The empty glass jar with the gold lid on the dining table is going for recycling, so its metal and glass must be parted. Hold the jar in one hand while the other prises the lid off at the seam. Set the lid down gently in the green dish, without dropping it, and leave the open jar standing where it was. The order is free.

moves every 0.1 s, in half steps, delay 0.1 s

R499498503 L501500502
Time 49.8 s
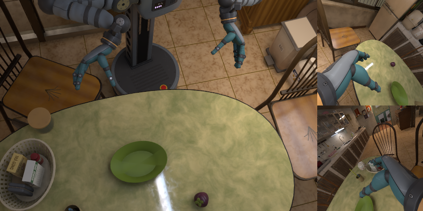C567 R465751373512546412401500487096t515488623i521606624m504606625r487607622l472604602e423733442 L585774416459547422410467528096t515512623i521394624m504394625r487393622l472396602e624777500

Rt500499499i500502499
Rt500492497i500509496m500505498r500503499
Rt498485492i500517490m500512493r500509495l499505497
Rt499480487i500522484m500520486r500516490l499511492
Rt500483487m500515488r500517488l498518484
Rt501490490i500510490m500510491l499514487
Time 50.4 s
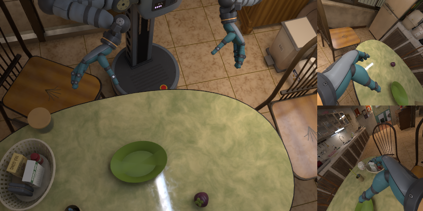C567 R464751373512546412401500487096t514474616i521620618m504617619r487615617l471609599e423733442 L585774416459547422410467528096t515512623i521394624m504394625r487393622l472396602e624777500

Ri500505495m500507495r500507494
Rt501498498r500506495l499504495
Rt501500500i500499501m500501500r500502498l500501499
R490510503502496504500t500505505i500492506m500493506r500492507l502494507e493510508
R476526501505492506500t500512509i500487510m500487510r500487510l502489511e481522523
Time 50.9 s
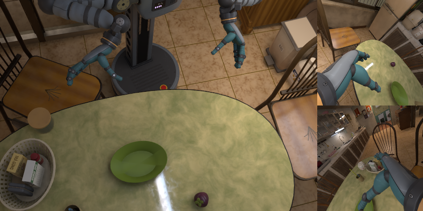C567 R464751373512546412401500487096t515464607i521629608m504630609r487630606l470623586e423733442 L585774416459547422410467528096t515512623i521394624m504394625r487393622l472396602e624777500

R467536501508488507500t499512509i500487509m500487509r500487509l502489510e476518541
R464540500512488510500t500510506i500488508m500487508r500491506l500491508e478496554
R461540502512488510500t500506503i500496503m500495503r500495503e486482561
R458546501514486511500t500504502i500497502m500496503r500495503l500497502 L502500504
R446560501518482513500t500503502i500497502m500497502
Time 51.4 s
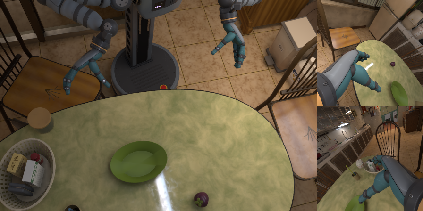C567 R456761372517554417403494476096t515478617i521613620m504613621r487614618l472609599e418734454 L585774416459547422410467528096t515512623i521394624m504394625r487393622l472396602e624777500

R436570499519478515500t500504503
R432574499520478517500t500502501i500496502m500497501
R432574499520478517500t500495497i500499500m500500501
R434574498520476517500t500501501i500500501m500501500
R434572498520476517500t500510503i500496501m500498500
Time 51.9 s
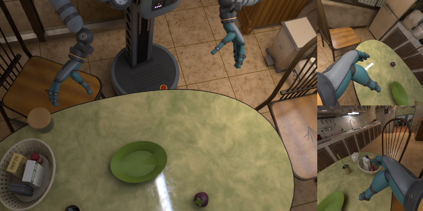C567 R440780372524570433412487455096t515482619i521609622m504610623r487611619l472608600e418729469 L585774416459547422410467528096t515512623i521394624m504394625r487393622l472396602e624777500

R434572498520478517500t500499500i500500501m500500499
R436570497520478517500t500501501
R436568497520478517500m500501500e493520477
R438566498519480515500e488532477
R443558498516480514500t500501500e493524472
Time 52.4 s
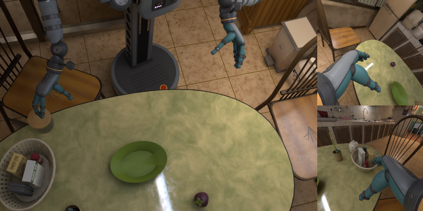C567 R421801371525585454427485434096t515483621i521610623m504610623r487611619l472608600e417730467 L585774416459547422410467528096t515512623i521394624m504394625r487393622l472396602e624777500

R447550498516482514500i500500499e497518468
R453542500514486513500e501510463
R459536499509490509500e504508464
R464528500505494504500i500504498e500514478
R474520502i500504498
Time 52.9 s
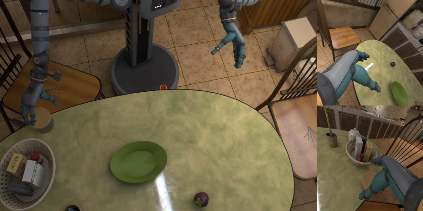C567 R406816371521593469440488421096t515484621i521606624m504610623r487611619l472608600e417735458 L585774416459547422410467528096t515512623i521394624m504394625r487393622l472396602e624777500

R487508502
hold
hold
hold
hold
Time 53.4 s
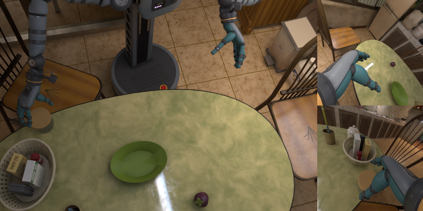C567 R403818371521593470440488421096t515484621i521606624m504610623r487611619l472608600e416737457 L585774416459547422410467528096t515512623i521394624m504394625r487393622l472396602e624777500

R500496504
hold
hold
hold
R495510503
R487522502
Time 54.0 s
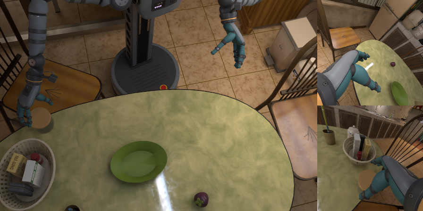C567 R402818371521593470440488421096t515484621i521606624m504610623r487611619l472608600e416737457 L585774416459547422410467528096t515512623i521394624m504394625r487393622l472396602e624777500

R487530502
R492534502
R496534502
R499532503i501505498
R501524502
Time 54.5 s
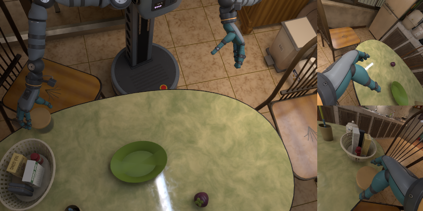C567 R400827371521593470440488421096t515484621i521606624m504610623r487611619l472608600e414745457 L585774416459547422410467528096t515512623i521394624m504394625r487393622l472396602e624777500

R501516502e496522502
R501508502i500503498e497516504
R501502502
hold
Rt500503501i500496501m500498501r500498501l500497502
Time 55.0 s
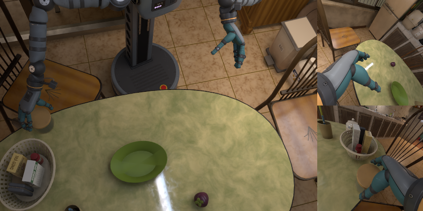C567 R400831370521593470440488421096t515484621i521607624m504610623r487611619l472608600e413750457 L585774416459547422410467528096t515512623i521394624m504394625r487393622l472396602e624777500

Rt500508503i500491501m500492502r500492502l500493505
Rt500511503i500487501m500489502r500489502l500491506
Rm500489501r500490501
Rt500503501i500493500m500489501r500490500l500494503
Rt500494498i500502500m500488500r500487500l500492503
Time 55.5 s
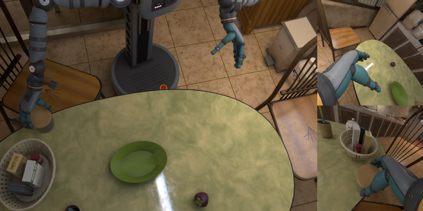C567 R400831370521593470440488421091t515491623i521596625m504598625r488599621l472598606e413750457 L585774416459547422410467528096t515512623i521394624m504394625r487393622l472396602e624777500

Rt500495499i500498501m500501500r500492500
Rt500512503i500493501m500501500l500498501
Rt500530504i500484501m500499500
Rt501536503i500480500m500491500l500503499
Ri499478500m500490500r500493500
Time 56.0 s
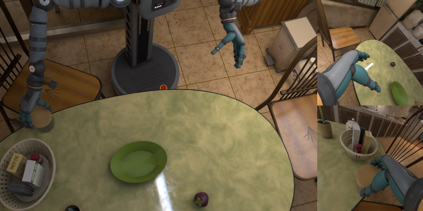C567 R400831370521593470440488421089t515492624i521594626m504596625r487591621l472591608e413750457 L585774416459547422410467528096t515512623i521394624m504394625r487393622l472396602e624777500

Rt500534503i499472498m500484499l500496501
Rl500495501
Rt500536503i500474498m500486499r501493500
Ri500477498m501489499r501494500
R502496504
R506486504
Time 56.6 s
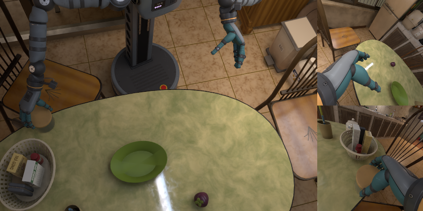C567 R400831370521593470440488421088t515489623i521592625m504593625r487588621l473587609e413750457 L585774416459547422410467528096t515512623i521394624m504394625r487393622l472396602e624777500

R513472503
R530464502
R550464506500498500500 L499500503
R571470506500492500500 L483512493496508500500
R584478506500486500500 L466526482490516498500
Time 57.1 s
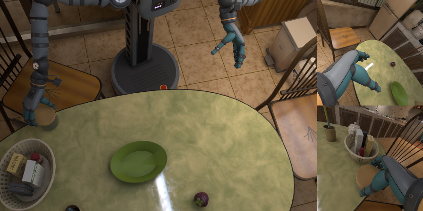C567 R407824371521593470441488420088t515490623i521592625m504594625r487588621l473587609e413745460 L585774416459547422410467528096t515512623i521394624m504394625r487393622l472396602e624777500

R590484505500484500500 L450538472487524496500
R592488504500484500500 L440546466485528497500
R595492505500484500500 L436550463483530497500
R595494505499484498500 L433552462480532497500e476544497
R593494506499484498500 L431554461480532497500e475540490
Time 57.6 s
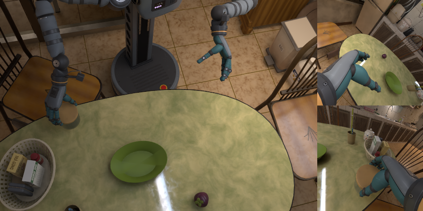C567 R431820372524593474453487413088t515490623i521592625m504594625r487588621l473587609e413745462 L570784408443539428418475552096t515512623i521394624m504394625r487393622l472396602e619788499

R593494506500484500500 L430554460482532496500
R595496505500482500500t499537503i499476499 L430554460482532496500
R592498504500482500500 L430552460482532496500
R592498504500484500500 L428552460482532496500
R593498506499484498500 L428552460482532496500e464518460
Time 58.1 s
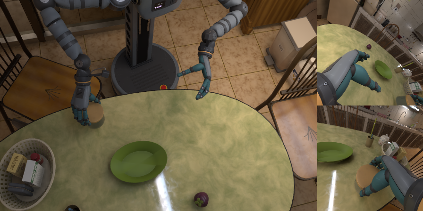C567 R457819373528593477467487406088t515490623i521592625m504594625r487588621l473587609e414750455 L549799396423530443438489578096t515512623i521394624m504394625r487393622l472396602e611799495

R591498507499484498500 L430552460480530497500e463510454
R589498506500484500500 L433548460482530496500e461506446
R584498506500486500500 L434546464485530497500e457500443
R575496506500488500500 L440540466485526497500e457494443
R564496506500488500500 L447534471485522497500
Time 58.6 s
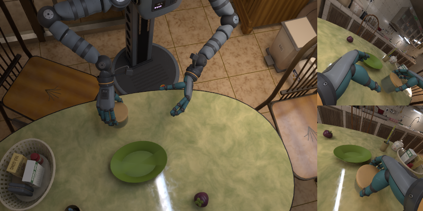C567 R482819374531593482481487403088t515490623i521592625m504594625r487588621l473587609e418756442 L529813386410525464464505593096t515512623i521394624m504394625r487393622l472396602e600802482

R555498506500490500500 L454530476489518497500
R545498504499492498500 L461524482495510498500
R535498502499494498500 L467520488
R519498502 L480512497
Rt500536503m499489499 L496502500
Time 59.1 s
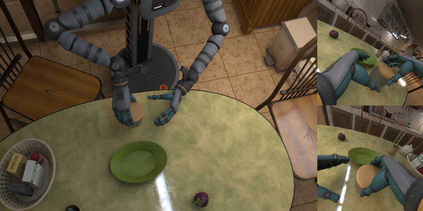C567 R496819375533593485489487401088t515490623i521592625m504594625r487588621l473587609e423761433 L516822380406524475478514597096t515512623i521394624m504394625r487393622l472396602e589802471

hold
hold
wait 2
R500500504 L500496504
R500500504501500502500 L501496506
hold
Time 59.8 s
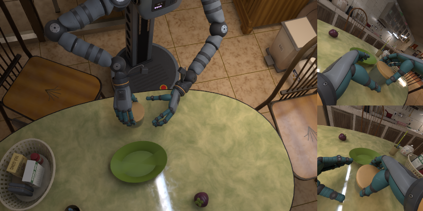C567 R497819375533593484489487401088t515490623i521592625m503594625r487588621l473587609e423762433 L515822380406524475477513596096t515512623i521394624m504394625r487393622l472396602e588802471

Ri499475499m501489499r501494500
Rt499535503
hold
L492502502
L479510502
L467516501
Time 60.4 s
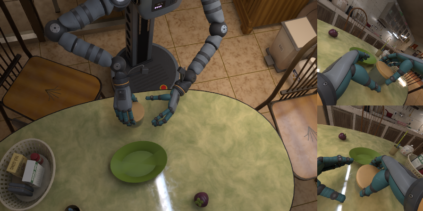C567 R497819375533593485489488401088t515490623i521592625m504594625r487588621l473587609e423762433 L514822380406524475477513596096t515512623i521394624m504394625r487393622l472396602e588802471

L459518499
L455516496
L456512493
L461510493
L468508494
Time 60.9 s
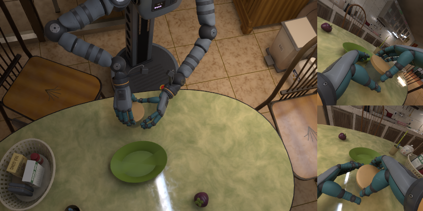C567 R497819375533593485489488401088t515490623i521592625m504594625r487588621l473587609e423762433 L502827378406524475477513596096t515512623i521394624m504394625r487393622l472396602e577806469

L475506495
L481504498
L488500499
Rt499534504 L496498502
hold
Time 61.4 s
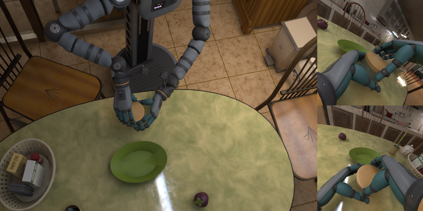C567 R497819375533593485489488401088t515490623i521592625m504594625r487588621l473587609e423762433 L497829376406524475477513596096t515512623i521394624m504394625r487393622l472396602e569806467

Lt500498501i500502501m500503500r500503500l500502501
Lt500492501i500508501m500508500r500509500l500506503
Lt500489501i500511501m500512500r500512500l500508504
Lt500488500i500501500m500512500r500512500
Lt500488500i500496500m500512500r500512500l500504502
Lt500499500i500499501m500499500r500504500l501505502
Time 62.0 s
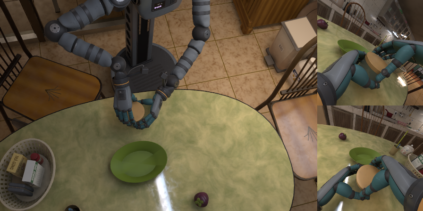C567 R497819375533593485490488401089t514488623i521591625m504593625r487588621l473587609e423762433 L497829376406524475477513596083t515502624i521402625m504405625r488405622l472403606e569806467

Lt500485501i500513501m500503500r500502500
Lt501469500i500522502m500507500r500504500
Lt502457496i500524501m500512500r500506500
Li500519501m500512499
Rt501534504r501495500 Lt501458495i500519501m500513499r501507501
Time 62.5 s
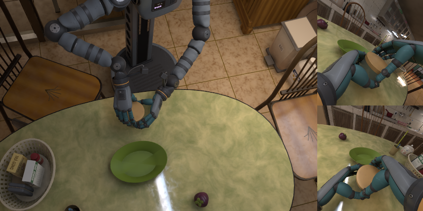C567 R497819375533593485490488401089t513488623i521591625m504593625r488588622l473587609e423762433 L497829377406524475477513597079t516499625i521404626m504406625r487407621l473408608e569806467

hold
hold
R501494502
R501490502t502534504m499490500
R501488502
R501484502
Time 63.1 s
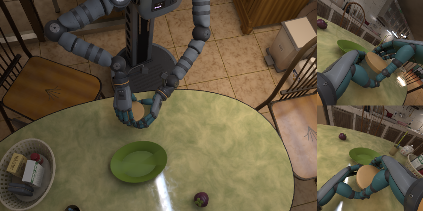C567 R497819375532593485490488401089t513489623i521591625m504593625r488588622l473587609e423762433 L497828377406524475478513597078t517499625i521405625m504406625r488407622l473408608e569806467

R501480502
R501476502t504534504
R500476504 L499498503498500501500
R500474504
R500474504t499533504
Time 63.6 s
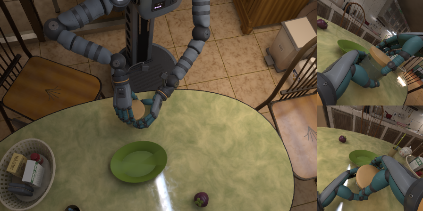C567 R497813375533593485489488401089t517489623i521592625m503593626r488588622l473587609e423761434 L497829376406524475477514596078t516499625i521405625m504406625r488407622l473408608e569806467

R501474502 Lt499458494m501512499r500505500
R501482502
hold
hold
Rt498533504i500475499m501490499
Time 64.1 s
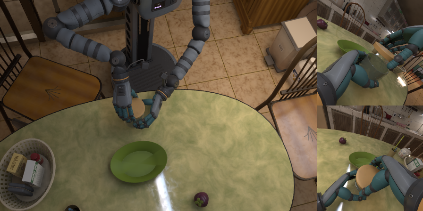C567 R497809375533593485489488401089t517489623i520592625m503593626r488588622l473587609e422760434 L497829376406524475477514596078t514499625i521405625m504406625r488406622l473408608e569806467

R502498499t497529504i500477499m501491499
R504490482501506502500t497524504i500480500m501492500r501496500 Lt503458495r500507500
R508484462504510503500t498521504i500482500m500493500r501497500
R512494444505514504500t499519504i499484500m500494500
R514506430505518506500t499517504i499486500m500495500r500498500
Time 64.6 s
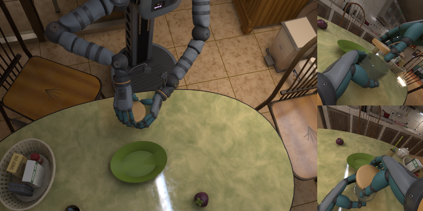C567 R498807368530594485484490402090t515488623i522591625m504593626r488588622l473587609e425761431 L497829376406524475477514596078t515499625i521405625m504406625r488407621l473408608e569806467

R516522422506520508500t500516504i499487500e561516439
R516534422508522507500t500516504m500496500e567518443
R514540426506522508500t501516504i500488500
R513548433506522508500t500515504i500489500
R510548441506520508500
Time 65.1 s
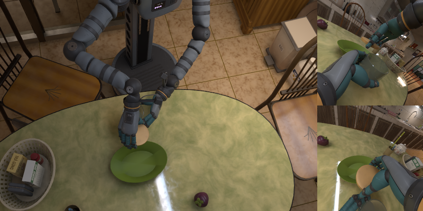C567 R502816347521597488466495406091t515487623i521591625m504593626r488588622l473587609e441766416 L497829376406524475477514596078t515499625i521405625m504406625r488407621l473408608e569806467

R508544446504518507500
R508540453503514505500
R506536463503512505500t500515504m499497500r501499500
R505530470503512505500
R504524478502510504500
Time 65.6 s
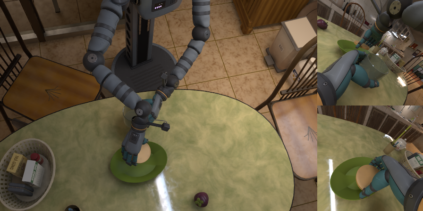C567 R504827333514599490453498412092t515486622i521592625m504593626r488588622l473587609e459772408 L497829376406524475477514596078t515499625i521405625m504406625r488407621l473408608e569806468

R502514490r500499500
R500504500
L500498504
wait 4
R502496504t501514504i499489501m500496500
Lt503458495i499518501r500507501
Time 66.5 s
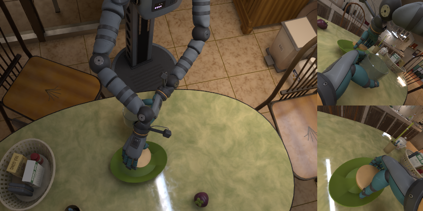C567 R504830331513599490450498413092t515486622i521592625m504594626r488588622l473587609e464773407 L497829376406524475477514596078t515499625i521405625m504406625r488407621l473408608e569806468

hold
hold
R502512499498500501500
R504528494
R503534492496500502500
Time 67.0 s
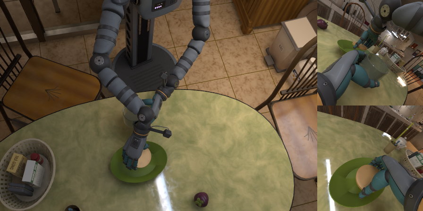C567 R504831330513599490450498413092t516486622i521592625m504594626r488588622l473587609e465773407 L497829377406524475477514596078t516499625i521405625m504406625r487407622l473408608e569806468

R503532492
R503532496
R502530499
R500524500
R501520502498500501500t499514504m501496500
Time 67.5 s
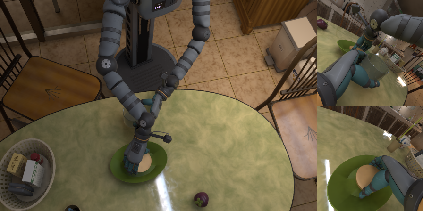C567 R505841328512599489450496413092t516486622i521592625m504594626r488588622l473587609e470778407 L497829376406524475477514596078t516499625i521405625m504406625r487407622l473408608e569806468

R499516503
R500512504
R500506504
R502504504
Lt501458495i500518501m500512500r501506500
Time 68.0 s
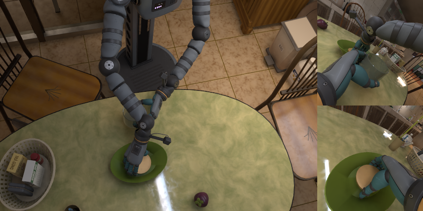C567 R505846327511599488450495413092t515486622i521592625m504594626r488589622l473587609e472780408 L497829376406524475477514596078t516499625i521405625m504406625r487407622l473408608e569806468

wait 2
R500500504
R500502504t499510503i500491500m500497500
Rt500503501i500497500m500499500r500499500
R500502504t500499500i500501500m500501500r500501500
Ri500501500m500502500r500502500l500502500
Rt500498499i500502500m500502500r500503500l501500500 Lt500458494m500512499
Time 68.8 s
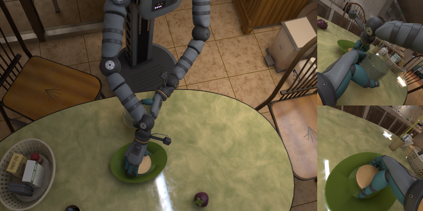C567 R505846327511599488450495413094t516485622i521593625m504594625r488589622l473587609e473780408 L497829377406524475477514596078t516499625i521405625m504406626r488407622l473408608e569806468

Rt500497498i500502500m500503500r500503500l500502500
Rt499492496i500507500m500508500r500507500l500506498
Rt499494496i500508500m500512500r500510500l499512496
Rm500513500r500512500l500510496
Rt499494497i500509498m500507500r500510500l499511495
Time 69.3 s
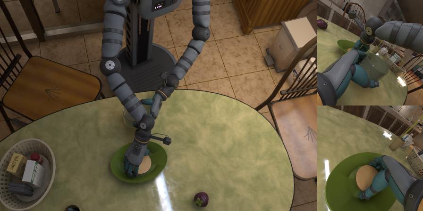C567 R505846327512599488450495413096t515485621i521597627m504603626r488599622l472596607e473780408 L497829377406524475477514596078t515499625i521405625m504406625r488407622l473408608e569806468

Rt500492497i500510497m499505499
Rt500496499i500508497m499503499
Rt500497500i500507498
Rt500498501
Rt499499501
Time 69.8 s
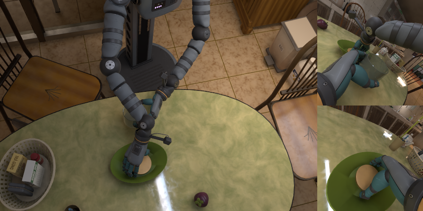C567 R505846327512599488450495413096t516487622i521600626m504605625r488607622l471604602e473780408 L497829377406524475477514596078t515499625i521405625m504406625r488407622l473408608e569806467

Rt499500501m500501500
R497502504t499499499i500504499m501500500
R497488504t499498498i500505498m500501499r500501499l501501499
R497472504t499495498i500507498m500503499r500502499l501502498
R498452505i500506497m500504498r500503498l500503498
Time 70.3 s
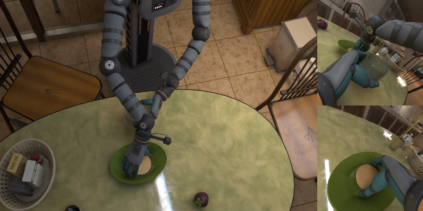C567 R505845327511599488450495413096t515488622i521603625m504606625r487607621l472605602e473780408 L497829376406524475477514596078t515499625i521405625m504406625r488407622l473408608e569806467

R500436509t500497499
R498422514498494496500
R497412524495486496500i501505498
R492412542495480494500
R490418559494478492500
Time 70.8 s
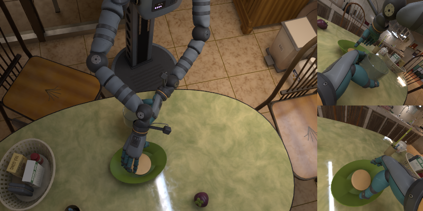C567 R504825331515598487456494410096t515485621i521606624m504610623r487610620l472608600e462772407 L497829376406524475477514596078t515499625i521405625m504406625r488407622l473408608e569806468

R488430573494478492500i500503498
R487444585494478492500
R486456590495478491500
R485470593496480493500i500504498
R487482590496480493500
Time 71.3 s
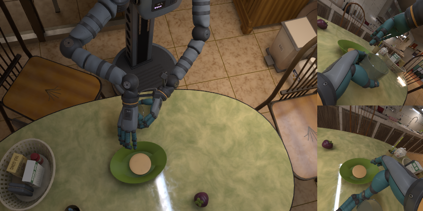C567 R501808352525595484475491404096t515485621i521606624m504610623r487610620l472608600e438765418 L497829377406524475477514596078t515499625i521405625m504406625r488407622l473408608e569806468

R489490584496482493500
R488498573497484495500
R490506564497486495500
R493512553498492496500
R496514540
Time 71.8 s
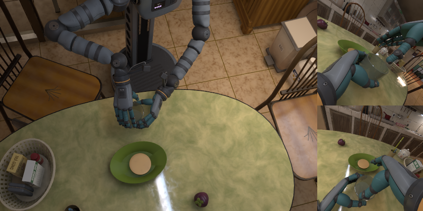C567 R497807373532593484489488401096t515485621i521606624m504610623r487610620l472608600e424760432 L497829377406524475477514596078t515499625i521405625m504406625r488407622l473408608e569806467

R498508523
hold
hold
hold
R501510502
R502522504
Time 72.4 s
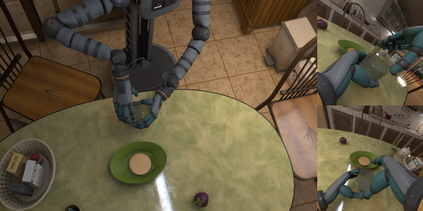C567 R497809376533593485489488401096t515485621i521606624m504610623r487610620l472608600e422759435 L497829376406524475477514596078t515499625i521405625m504406625r488407622l473408608e569806467

R501530502
R501530502
R502528504
R500526504
R499520503
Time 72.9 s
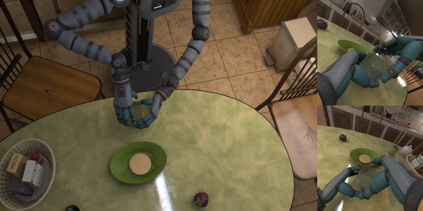C567 R497817376533593485489488401096t515485621i521606624m504610623r487610620l472608600e423761433 L497829376406524475477514596078t515499625i521405625m504406625r488407622l473408608e569806467

R501514502
R501506502
hold
hold
Rt500505502i500493501m500495502r500495502l500495503
Rt500510503i500488501m500490502r500489502l501491505 Li501518501r499507501
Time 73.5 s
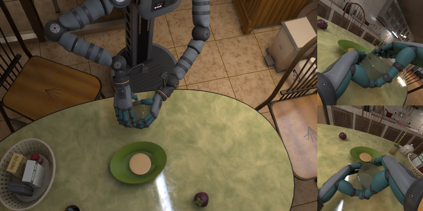C567 R497820376533593485489488401096t515485621i521606624m504610623r487610620l472608600e423762433 L497829377406524475477514596078t515499625i521405625m504406625r488407622l473408608e569806467

Rt500510503i500488501m500489502r500489501l501491505
Rt500508502m500489501r500489500
Ri500506499m500488500r500488500
Rt500505500m500488500r500487500l500499501
Rt500507500m500501500r500494500 Lr500506500
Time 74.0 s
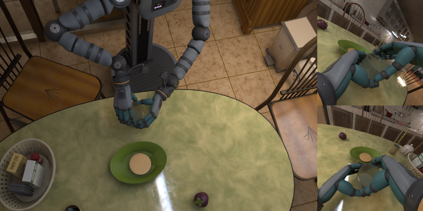C567 R497820376533593485489488401085t515495624i521594626m504596626r488594621l473598605e423762433 L497829377406524475477514596078t515499625i521405625m504406625r487407622l473408608e569806467

Rt500507501i500494500m499500500r500501500l500495503
Rt500513502i500489501m500498500
Rt500517502i500487501m500493500r500500501
Rr500498500l500498501
Rt499516501m500492500
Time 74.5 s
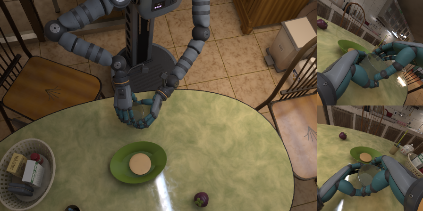C567 R497820377533593485489488401081t516499625i521593626m504596626r487590622l472593608e423762433 L497829376406524475477514596078t515499625i521405625m504406625r487406622l473408608e569806467

Rt499516501
Rr500498500
hold
Lt501479500i500509501m500506500r500503500
Lt499500500i500501500m500501500r500501500
Lt500501500i500499500m500499500r500499500l500499500
Lt500501500i500499500m500498500r500498500
Lt500501500i500498500m500498500r500497500l500497499
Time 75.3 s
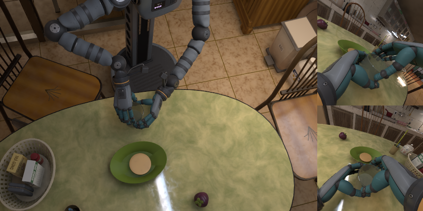C567 R497820377533593485489488401080t516499625i521592626m504595626r487589622l472592608e423762433 L497829376406524475477514596083t514502624i521403625m504405625r487406622l473407608e569806467

Lt500502500i500497500m500497500r500497500l500497499
Lt500508499i500493499m500492500r500492500l500491496
Lt501510499i500493499m500490500l500492496
Lr500493500l500492496
Lr501495500l499495497
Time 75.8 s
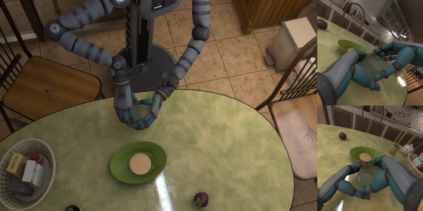C567 R497820376533593485489488401080t515499625i521592626m504596626r487590622l472592608e423762433 L497829377406524475477514596096t515511623i521395624m504395626r487397622l473399604e569806467

hold
hold
hold
Ll500501501
hold
Ll500500501
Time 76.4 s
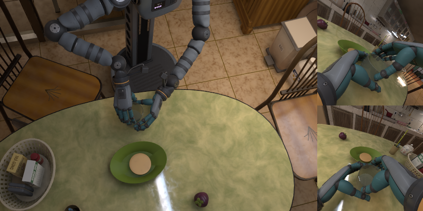C567 R497820376533593485489488401080t515499625i521592626m504596626r487590622l472592608e423762433 L497829377406524475477514596096t515512623i521394624m504394625r488393622l472395602e569806467

hold
hold
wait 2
L509498504
L522496509
L539492514
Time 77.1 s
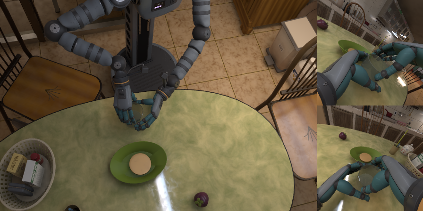C567 R497820376533593485489488401080t515499625i521592626m504596626r487590622l472592608e423762433 L498828377406524475477514596096t515513623i521394624m504394625r488393622l472397603e569806468

L549488517
R487498502500502500500 L558486522
R462498499500506500500t498516501m501492500r501497500 L563482526
R436498499500510500500 L560476525
R419498499500514500500 L550474524
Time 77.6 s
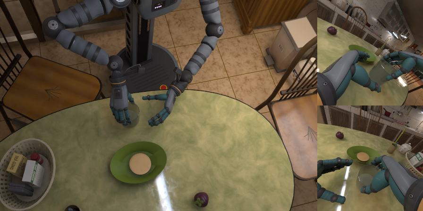C567 R491820376532593484486488402080t515499625i521592626m504596626r487590622l472592608e421760435 L513825382406524474477514596096t515513623i521394624m504394625r488393622l472397603e584805473

R411498496498516501500 L542478521
R408500496498516501500e475474553 L536480518
R409500497500516500500e483480549 L525484514
R407498498500516500500
R406500496500516500500
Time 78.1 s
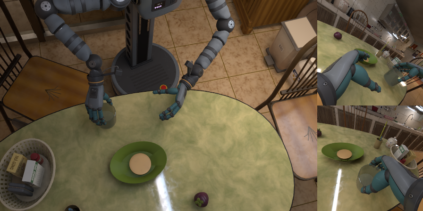C567 R466820374530593479472488405080t515499625i521592626m505596626r488590622l472592608e415752450 L523820386406524474477514596096t515513623i521394624m504394625r488393622l472397603e596802477

R406500496500516500500
R409500497500516500500
R409500497500516500500t500516501i499494500
R406500496501516502500
R406502496499518503500
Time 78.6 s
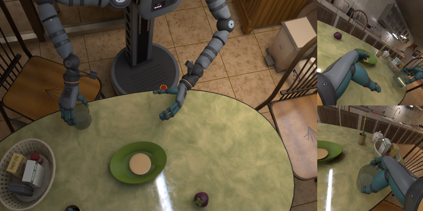C567 R440821373527593475458488410080t515499625i521592626m505596626r488590622l472592608e413746459 L522820386406524475477514596096t515513623i521394624m504394625r488393622l472397603e596801477

R409504497498518501500
R409504497500516500500
R411508498500516500500
R419510496498514501500
R428514496498512501500
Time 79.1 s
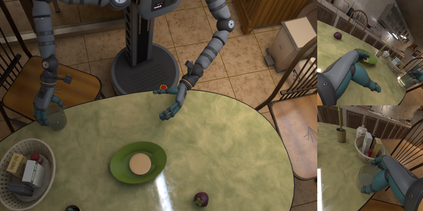C567 R414823371522593471444488418080t515499625i521592626m505595626r488590622l472592608e413744461 L522820386406524475477514596096t515513623i521394624m504394625r488393622l472397603e596801477

R439518500501508502500
R454522499
R469524500
R482522500
R492518502
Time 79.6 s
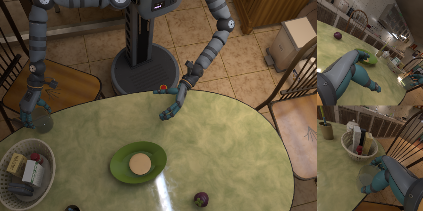C567 R400829370520593471441488420080t515499625i521592626m505595626r488590622l472592608e414747457 L522820386406524475477514596096t515513623i521394624m504394625r488393622l472397603e596801477

R499512503
hold
hold
R501502502500500500500
hold
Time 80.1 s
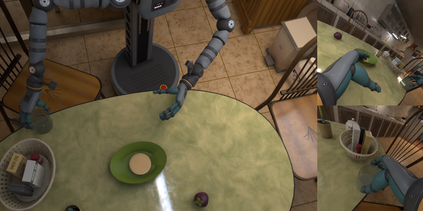C567 R400831370520593470440488421079t516500625i521592626m505596626r488590622l472592608e413750456 L523820386406524475477514596096t515513623i521394624m504394625r488393622l472397603e596801477

hold
hold
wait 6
R501498502
hold
hold
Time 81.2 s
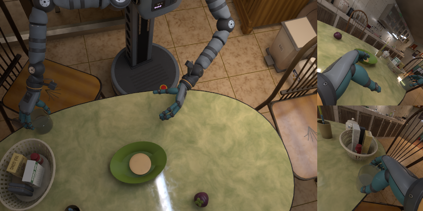C567 R399831370521593471440488421079t516500625i521592626m505595626r488590622l472592608e413749456 L522820386406524475477514596096t515513623i521394624m504394625r488393622l472397603e596801477

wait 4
Rt498515501i500493501m499492500
Rt498513501i500494501m499493500
Rt499506501i500497501m500497500r500499500
Rt500499500i500500499m501500500r500501500
Ri500501500m501501500l500501500
Rt500499500i500502500m500502500r500502500l500502499
Rt500498500i500503500m500502500r500503500l500503499
Rt500496500i500504500m500504500r500504500l500505498
Rt500492499i500507500m500508500r500510500l499512494
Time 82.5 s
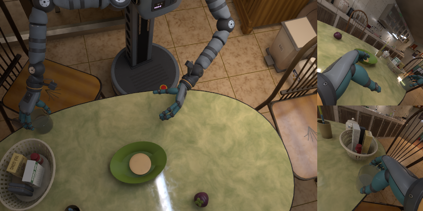C567 R399831370520593470440488421085t516497625i521595626m505598626r487592622l473592608e413749456 L522820386406524475477514596096t515513623i521394624m504394625r488393622l472397603e596801477

Rt499494499r500513500
Rt499496499i500506499r500510500
hold
R502490504
R502478504
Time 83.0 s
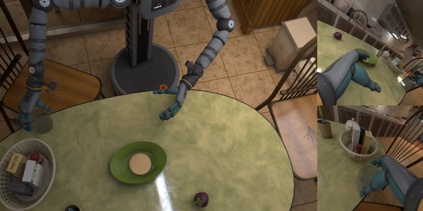C567 R399831370520593470440488421096t515489623i521604625m505606626r487606622l473600604e413749456 L523820386406524475477514596096t515513623i521394624m504394625r488393622l472397603e596801477

R501462506
R504444507
R508430512
R516424519
R524430528
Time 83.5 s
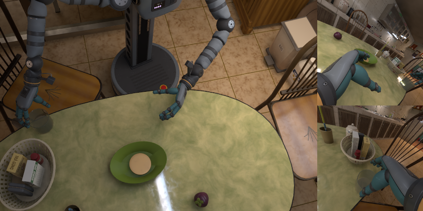C567 R400819371520593470440488421096t515489623i521605625m505606626r487606622l473600604e416738457 L522820386406524475477514596096t515513623i521394624m504394625r488393622l472397603e596801477

R527444536
R524458535
R523470531
R516482523
hold
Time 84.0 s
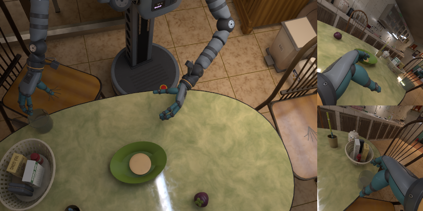C567 R407805379520593470440487421096t515489623i521605625m505606626r487606622l473600604e421724466 L523820386406524475477514596096t515513623i521394624m504394625r488393622l472397603e596801477

hold
hold
hold
hold
hold
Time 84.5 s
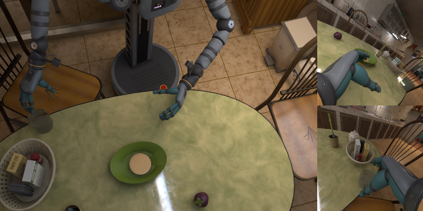C567 R407804380520593470440488421096t515489623i521605625m505606626r487606622l473600604e421723467 L522820386406524475477514596096t515513623i521394624m504394625r488393622l472397603e596801477

hold
hold
hold
hold
hold
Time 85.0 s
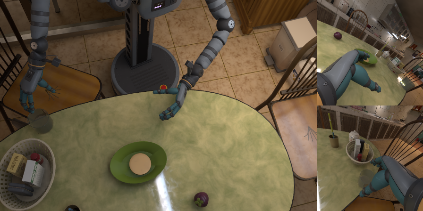C567 R407804380520593470440488421096t515489623i521605625m505606626r487606622l473600604e421723467 L522820386406524475477514596096t515513623i521394624m504394625r488393622l472397603e596801477

hold
hold
hold
hold
hold
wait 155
done
